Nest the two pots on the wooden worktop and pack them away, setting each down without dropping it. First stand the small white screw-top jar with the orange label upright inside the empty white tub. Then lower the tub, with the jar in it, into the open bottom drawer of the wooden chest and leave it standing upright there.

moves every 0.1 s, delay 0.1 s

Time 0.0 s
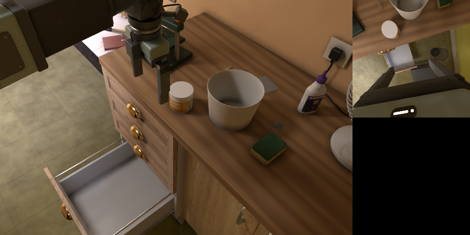C549 R484626385500600500556500417110e466559368

hold
R501500504501499499500
R503500510503497497494
R506499517505494495500
R508498524507492492500
R509497528508491491500
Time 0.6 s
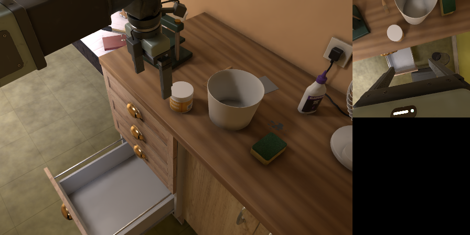C549 R486626390505600505561501421104e465559369

R509495529508491491500
R509495526508491492500
R508495522507492492500
R506495518506494494500
R504496513504496496500
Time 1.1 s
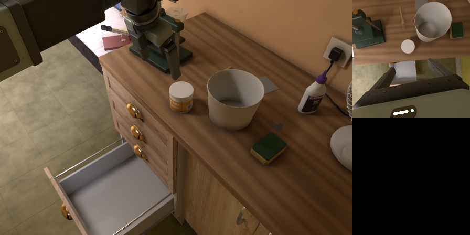C549 R491623405519596521574500432104e462559373

R502497507502498498500
R500498503501499499500
hold
R500500500
hold
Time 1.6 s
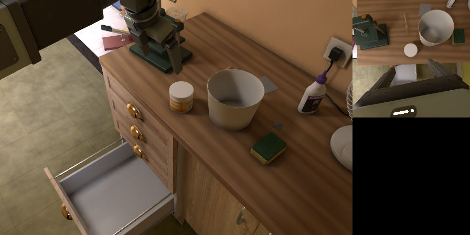C549 R492622407520595523575500434104e461559373

R500502500
R500506500e499507499
R500512500e499512499
R500517500e499518499
R500523500e501520501
R500527500e502522502
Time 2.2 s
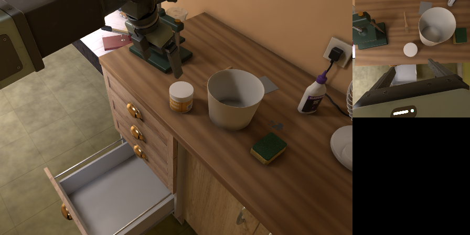C549 R492627407520595523575500434104e461563373

R500529500e502523502
R500529499e501523501
R500527499e500522500
R500528500e500522500
R500528500e500522501
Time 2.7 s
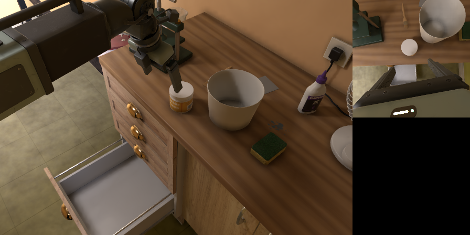C549 R492641407519596522575500434104e462578374

R500527500e500522500
R500528500e500522500
R500526500e499522500
R500528500e500522500
R500527500e500522500
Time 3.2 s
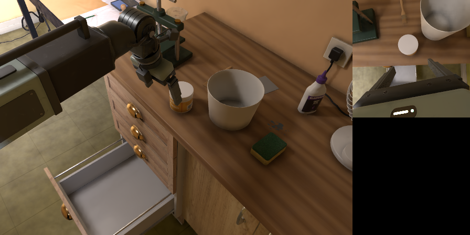C549 R492654407519596522575500434104e462591374

R500526500e500522500
R500527500e499523500
R500525500e499522499
R500521500e497522497
R500513500e497515497
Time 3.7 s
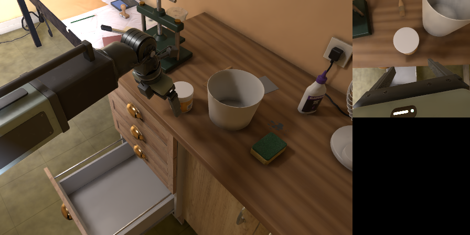C549 R492665407520595522575500434104e462601374

R500505500e498506499
hold
hold
R504500504500500500497
R509500510
R515500517
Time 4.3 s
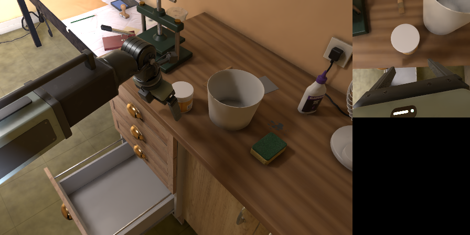C549 R493668408520595523575500434104e463604375

R518500521
R520500523
R520500522
R517500519
R513499514
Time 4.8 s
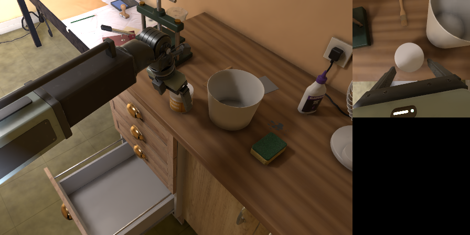C549 R502668418520595523575500434101e471604385

R509499510501500499500
R505499507
R503500504
R502500502
R501500501500500500495
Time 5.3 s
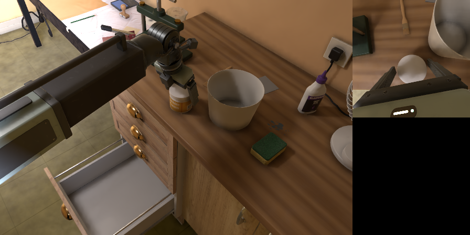C549 R507668423521595523575500434101e475605389

hold
hold
hold
hold
R500500500500500500495
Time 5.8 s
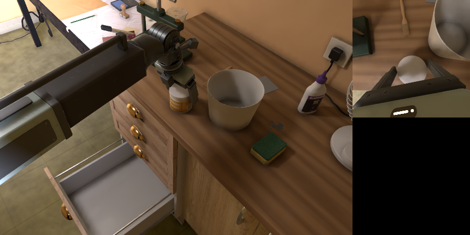C549 R507668423521595523575500434096e476605390

hold
R500500500500500500495
hold
R500500500500500500495
hold
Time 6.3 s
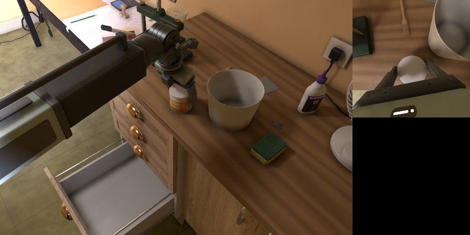C549 R507668423521595523575500434086e476605390

R500500500500500500495
hold
R500500500500500500495
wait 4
R500498500
R500493500e500493500
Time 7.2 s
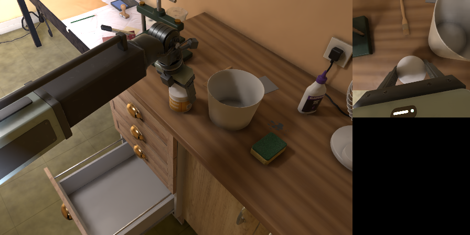C549 R507668423521595523575500434077e476604390

R500486500e500486500
R500479499e500481499
R500473499e498478497
R500470500e497477496
R500471500e497478498
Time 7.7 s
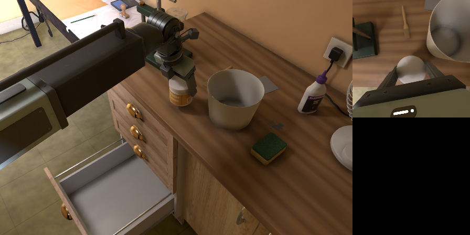C549 R507659423521595524575500434077e475597389

R500471500e498477499
R500471500e499478499
R499472500e500478500
R499471500e499477499
R500471500e499477499
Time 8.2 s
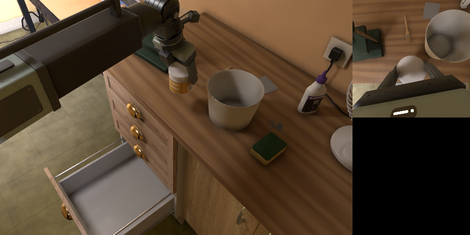C549 R507645423522594525575500434077e475582389

R500472500e500478500
R500473500e501478501
R500478500e503478503
R500486500e503485503
hold
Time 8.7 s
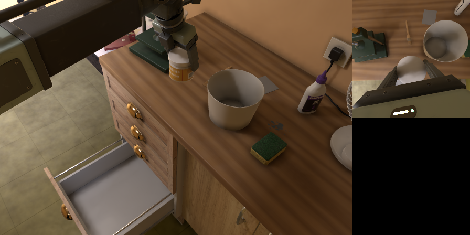C549 R507634423521595523575500434077e476570390

hold
hold
hold
R508499497500501500500
R518499495500502500500
R530500492500504500500
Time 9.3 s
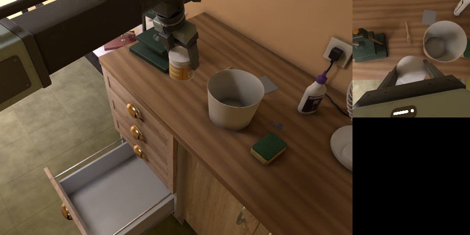C549 R508634423521595523575500433077e477570390

R538500490500505500500
R542500489500505500500
R542500489500505500500
R541499490500505499500
R540499490500505499500
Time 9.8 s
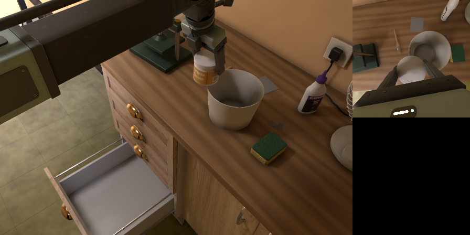C549 R527634418522595521569500428077e494570387

R536499491500505499500
R530500492500504500500
R522500494
R514499496500501500500
R507499498500501499500
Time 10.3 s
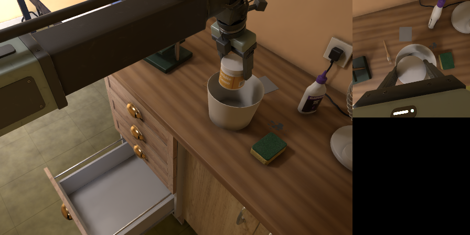C549 R545634413523595520564500423077e509570385

hold
hold
hold
R500502500
R500506500e500507499
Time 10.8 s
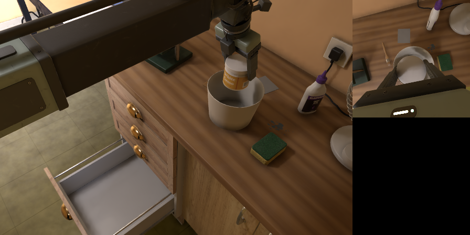C549 R547634413524595519563500422077e510570385

R499513500e500514499
R499520500e501519500
R500526500e502522501
R500529500e504523502
R500528499e503522501
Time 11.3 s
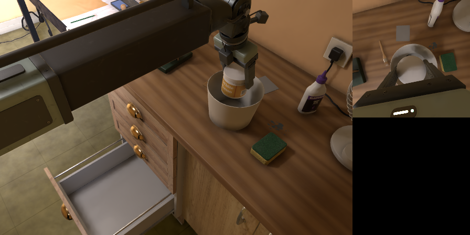C549 R547643413524595519563500422077e511578385

R500528499e502522500
R500528500e501522500
R500528500e501522500
R499527500e500522500
R499527500e500522499
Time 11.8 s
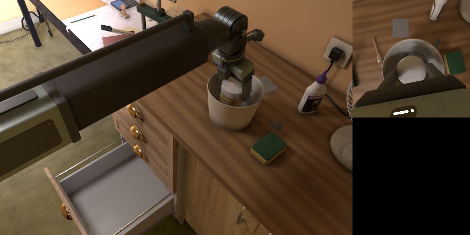C549 R547656413523596518563500422077e511591386

R500527500e501523500
R500525500e500522499
R500520500e497522497
R499511500e498513498
Re500504499
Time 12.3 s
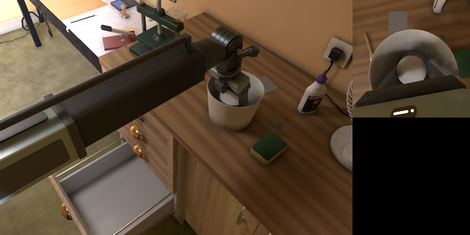C549 R546667413524595520563500422077e510604385

hold
hold
hold
R501501500500500501513
hold
hold
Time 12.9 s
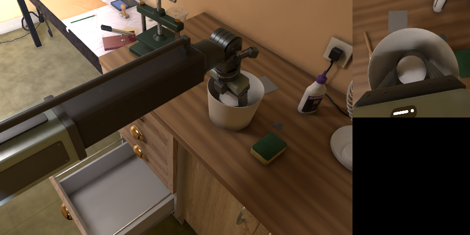C549 R546667413524595520563500422077e510604385

hold
hold
hold
hold
hold
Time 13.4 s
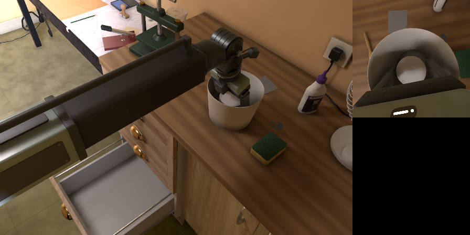C549 R547668413524595519563500422090e511604385

hold
R500496500e499496500
R500488500e499489500
R500480500e498481500
R499473500e497477498
R500470500e495477496
R500471500e496477497
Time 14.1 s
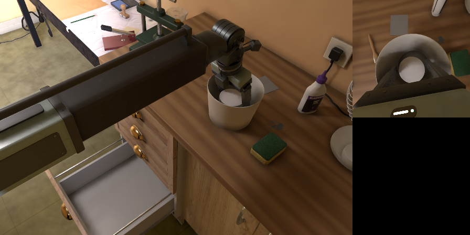C549 R546659413524595520563500422090e510594384

R500472500e498478499
R500472500499500501500e498478499
R500472500e498478499
R500474500e500478501
R500481500e503479503
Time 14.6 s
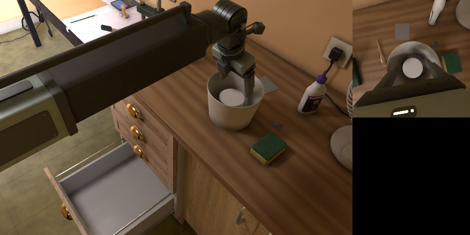C549 R547646413525595521563500422090e510582384

R500490500e502489502
hold
hold
hold
hold
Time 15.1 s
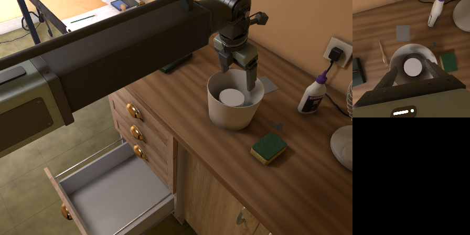C549 R547643413524595520563500422090e510579385

R495500505498500500460
R490502512495501501460
R483503520492501501460
R480503524491501501500
R480502523491501501500
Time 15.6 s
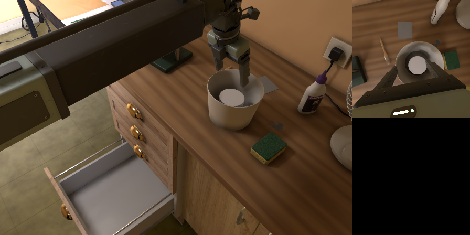C549 R540644420523597510562493422063e506579398

R484501519492501501468
R488500514494500501500
R491500510497500501500
R496500505
hold
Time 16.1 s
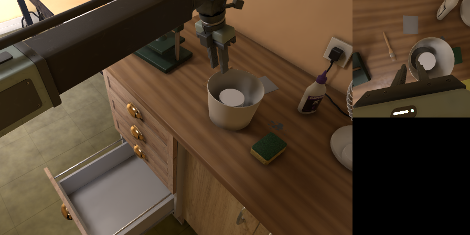C549 R535644427522598501562487422031e502579409

R499500500500500500500
hold
R500500500
hold
hold
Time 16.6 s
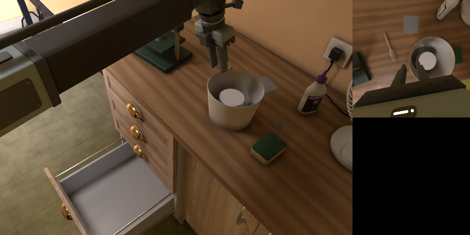C549 R535644427522598501562487422031e502579410

hold
R500503500
R500509500e500509501
R500517500e501517501
R500524500e501521501
R500526500e502523501
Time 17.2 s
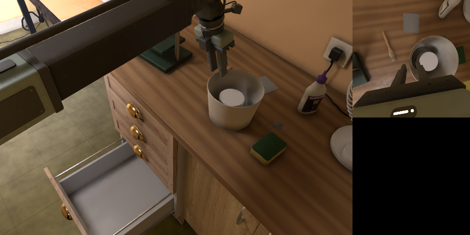C549 R535649427522598501562487422031e502583410

R500524500e501523501
R500518500e499519500
R500509500e499509501
hold
hold
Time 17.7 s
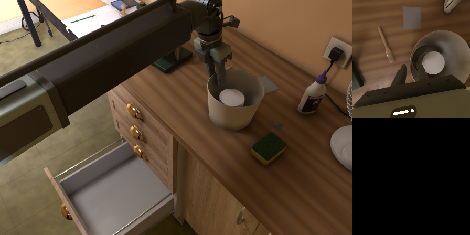C549 R535658427522598501562487422031e502593410

R500499500500500500495
hold
hold
hold
hold
R499499500500500500495
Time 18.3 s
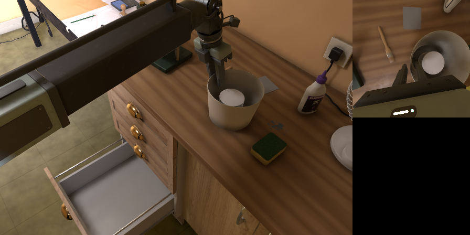C549 R535658427522598501562487422026e502593410

hold
R500500500500500500495
hold
R500500499500500500495
hold
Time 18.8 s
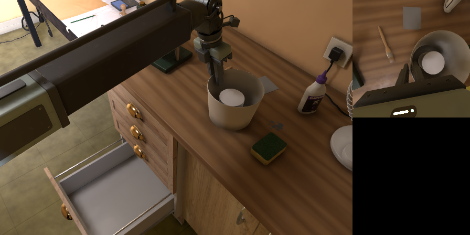C549 R535658427522598501562487422011e502593410

R500499500500500500497
hold
R500500500500500500497
hold
hold
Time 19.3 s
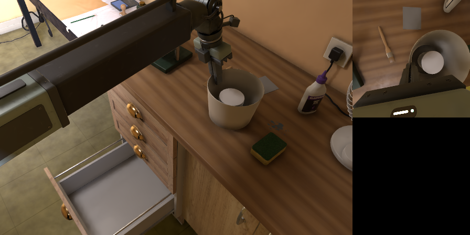C549 R535658427522598501562487422003e502593409

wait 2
R500498500499500500505
R500491500e501491501
R500483500e500484501
R500480499e499481501
R500482499e498485501
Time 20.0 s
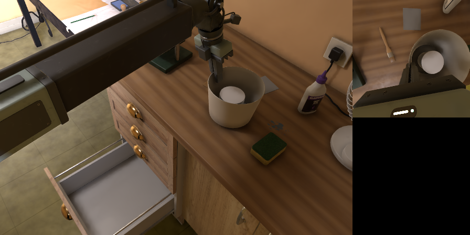C549 R535654427521598501562487422003e502587410

Re499492501
hold
R499500500
hold
R500499500499500499500
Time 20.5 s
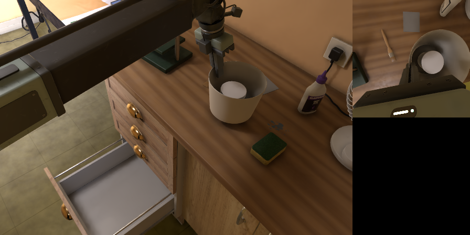C549 R535650427521598501562487422003e502585410

R498499500
R490499500
R479499500
R465499501
R455499501
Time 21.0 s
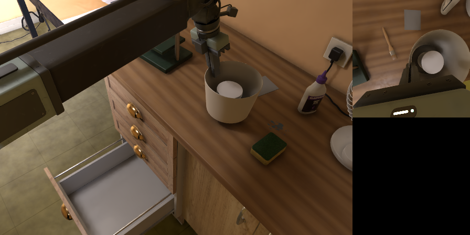C549 R529650428522598501561487422003e494585410

R451499502
R451499502
R451500502
R451499501
R451499501
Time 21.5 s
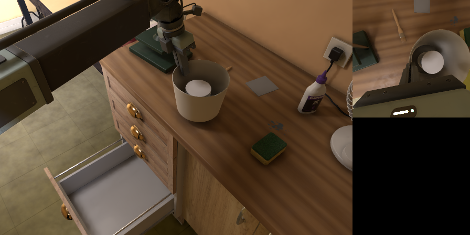C549 R503650429522598501561487422003e470585409

R451499502
R451499502
R451499502
R451499502
R451499502
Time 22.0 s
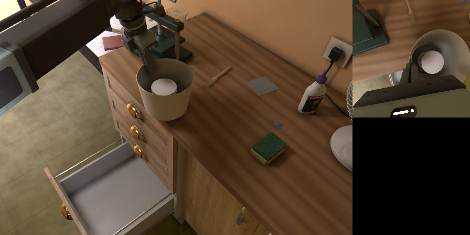C549 R477650431522598501561487422003e446585409

R451499502
R452499501
R451499501
R452500502
R452500502
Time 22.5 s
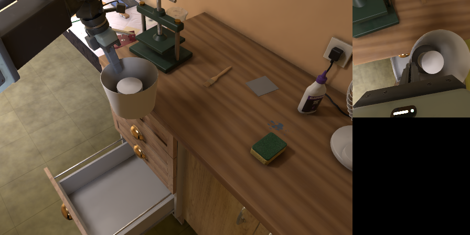C549 R451650432522598500561487422003e424585409

R452500502
R457499501
R464499501
R474499501
R482499501
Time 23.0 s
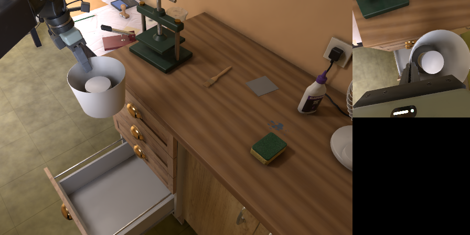C549 R428650433522598500561486422003e406585409

R492499500
hold
hold
R500500500
R500502500
R500505500e498507499
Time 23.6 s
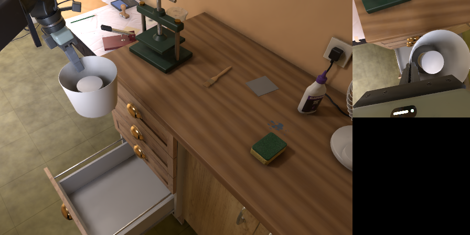C549 R425650433522598501562487422003e404585409

R500509499e498511499
R500514499e498515499
R500518500e499519499
R500522500e500521500
R500525499e501522499
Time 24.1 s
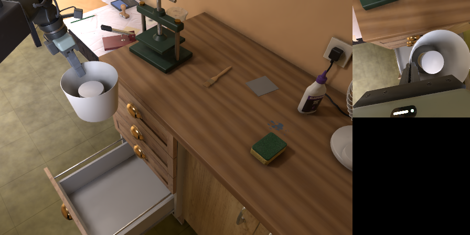C549 R425658434522598501562487422003e404593409

R500527499e501523499
R500526500499500498500e500522500
R500526500e500522500
R500528500e500522499
R500527499e500522499
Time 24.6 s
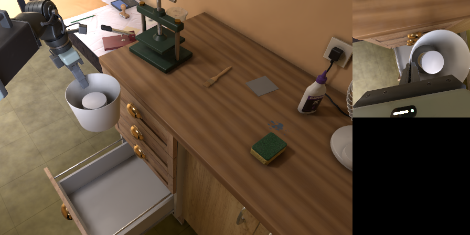C549 R425669433521598500562487422003e404603409

R500526499e500522499
R500526500e499522499
R500527500e500522500
R500526500e500522499
R500527499e500522499
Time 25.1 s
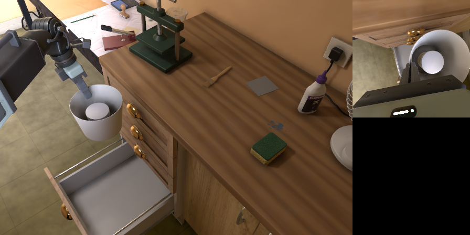C549 R425683433521598500562487422003e405618409

R500527499e500522499
R499527499e500522499
R499526500e500522500
R500527500e500523500
R500528500e501522500
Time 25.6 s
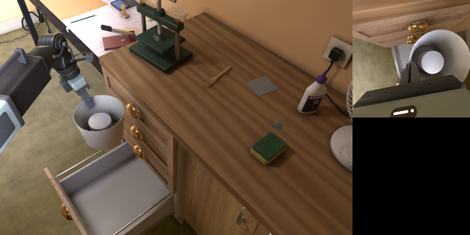C549 R425694433521598501562487422003e404628409

R500527500e500522499
R500527500e500523499
R500527499e500522499
R500526499e500522499
R500527500e500522499
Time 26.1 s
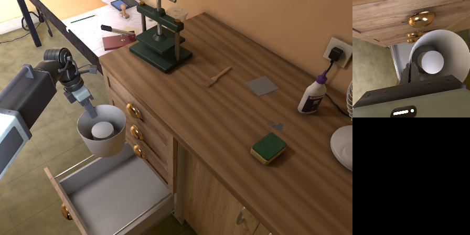C549 R425706433521598500562487422003e404641409

R500527500e500522500
R500527500e500522499
R500526499e499523499
R500522499e498522499
R499517500e497519499
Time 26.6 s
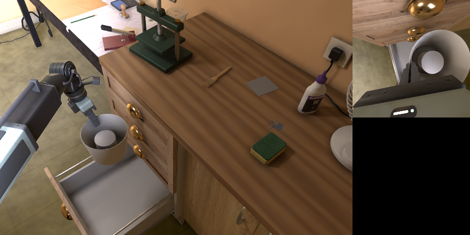C549 R425719433521598500562487422003e404653409

R499511500e498513499
R500505500e500507499
Re500503499
hold
hold
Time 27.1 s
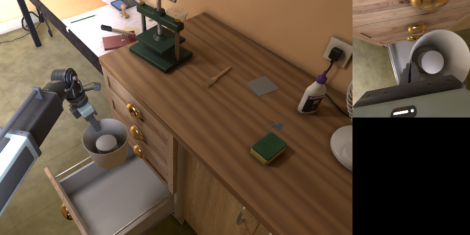C549 R425725433522598500561486422003e404659409

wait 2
R500502499e499503499
R500505499e499507499
R500509500e499510499
R500512500e499513499
R500515500e499517499
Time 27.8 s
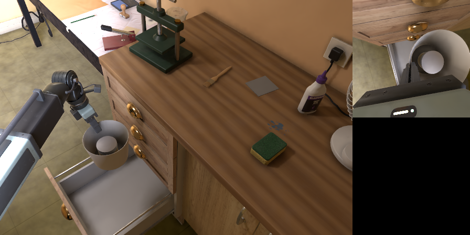C549 R425728433522598500561486422003e404661409

R500518500e500519499
R500521500e500521499
R500524499e501522499
R499527499e502522499
R499528500e502523499
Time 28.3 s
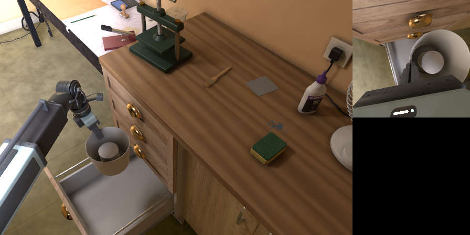C549 R425740433521598501562487422003e404674409

R500527500e501522500
R501527499e500522499
R500527499e500522499
R500527500e500522499
R500527500e500523500
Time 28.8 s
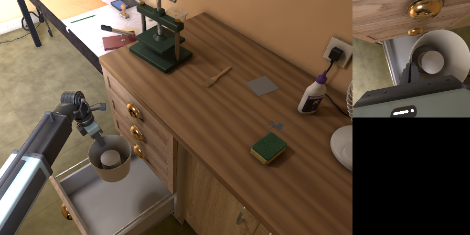C549 R425751433521598501562487422003e405684409

R500528500e500522499
R500528500e500523499
R500528500e500522499
R500526499e499522499
R500526499e499522499
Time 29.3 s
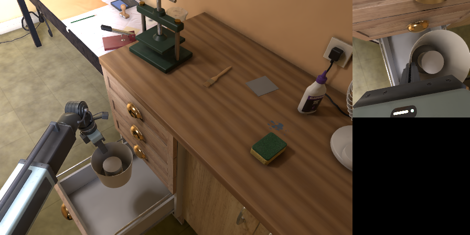C549 R425764433521598500562487422003e405697409

R500527500e500522499
R500527500e500522500
R500528500e500523499
R500526500e500522499
R500526500e499522499
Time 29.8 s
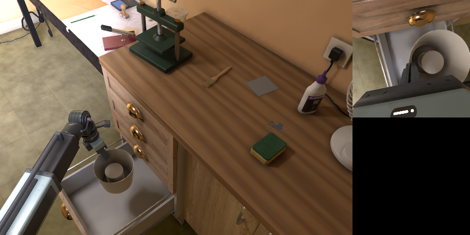C549 R425776433521598501562487422003e405709409

R499527499e500522499
R499527499e500522499
R500527500e500522499
R500527500e500522500
R500526500e500522499
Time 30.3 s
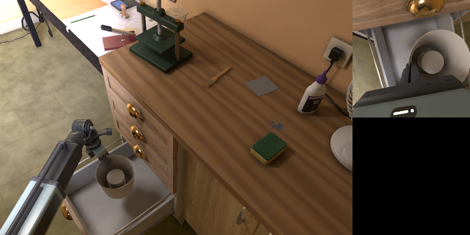C549 R425790433521598500562487422003e404724409

R500527500e500522499
R500527500e500523499
R500527499e500523499
R500527499e500522499
R500526500e500522499
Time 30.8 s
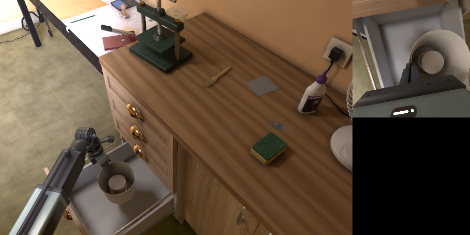C549 R425801433521598501562487422003e404734409

R500527500e500522500
R500526500e500522499
R500526500e500522499
R500527500e500523499
R500525500e499522499
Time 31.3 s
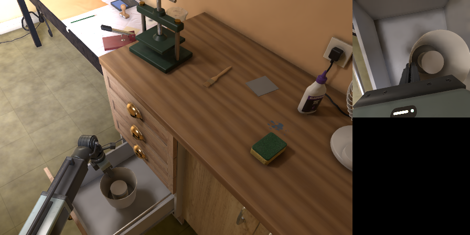C549 R425814433521598500562487422003e404747409

R500522499e498522499
R500519500e497521499
R499514500e498515499
R499508500e499510499
R500505499e500506499
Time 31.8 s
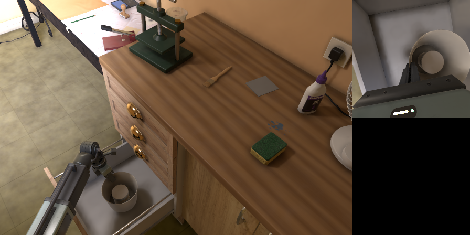C549 R425824433522597500561486422003e404758409

hold
hold
hold
R500501500
R500507500e499509499
R500514500e499516499
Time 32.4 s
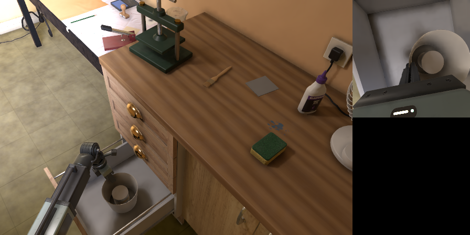C549 R425825433522597500561486422003e404760409

R500518500e499519499
R500515500e499517499
R500507500e500509499
Re501503498
R500503500501500501500
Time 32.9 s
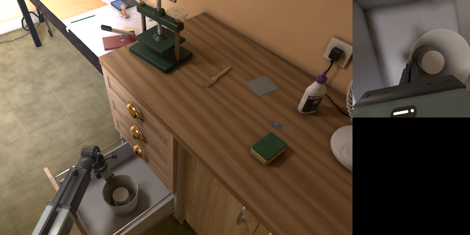C549 R425831433523597500561485422003e403766410

R500501500
R500501500
R500502500500500501528
hold
hold
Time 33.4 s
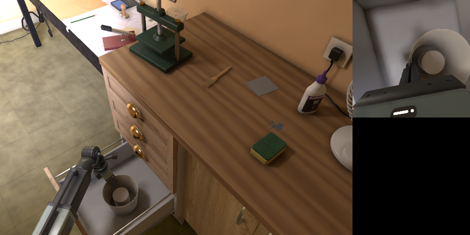C549 R425831433523597501561486422003e404766409

hold
hold
hold
R500498500
R500494500e500494500
R500488500e500488500
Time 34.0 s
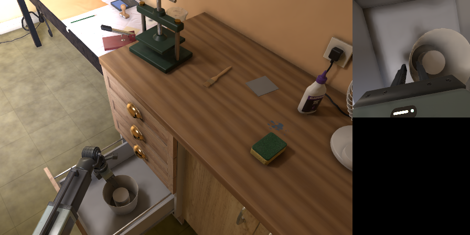C549 R425832433522598500562486422031e404766409

R500482500e499482500
R500476500e498479499
R500472500e497477499
R500471500e497477499
R500470500e497477499
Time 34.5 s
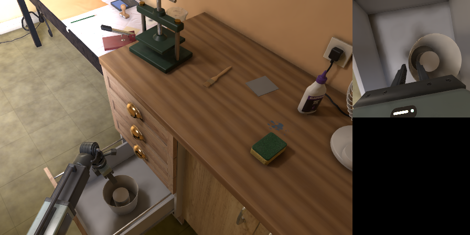C549 R425821433523597501561486422031e403754409

R500472500e499478499
R500471500e499478499
R500472500e499478499
R500472500e500478499
R500472500e500478499
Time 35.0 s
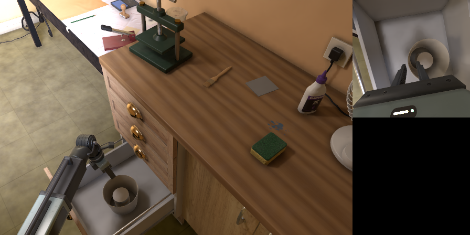C549 R425808433523597501561486422031e403742409

R500472500e499478499
R500472500e499478499
R500472500e499478499
R500472500e499478499
R500472500e500477499
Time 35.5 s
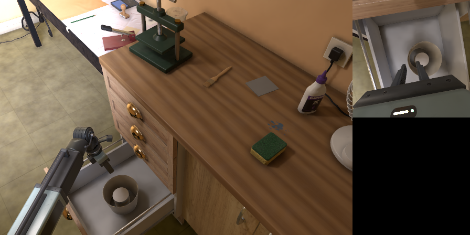C549 R425797433523597501561486422031e403732409

R500476500e502478499
R500481500e503481500
R500490500e502490500
hold
hold
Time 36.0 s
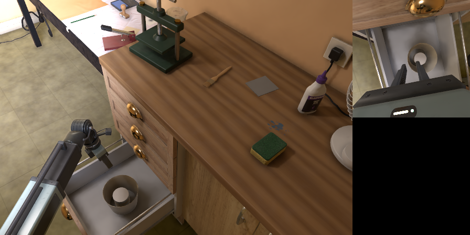C549 R425787433522598501562487422031e404722409

hold
hold
hold
hold
hold
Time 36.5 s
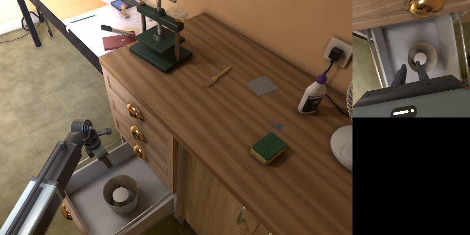C549 R425787433522598501562487422031e404722409

hold
hold
hold
hold
hold
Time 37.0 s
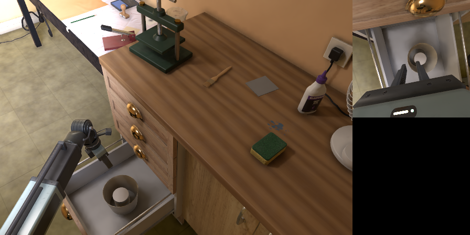C549 R425787433522598501562487422031e404722409

done
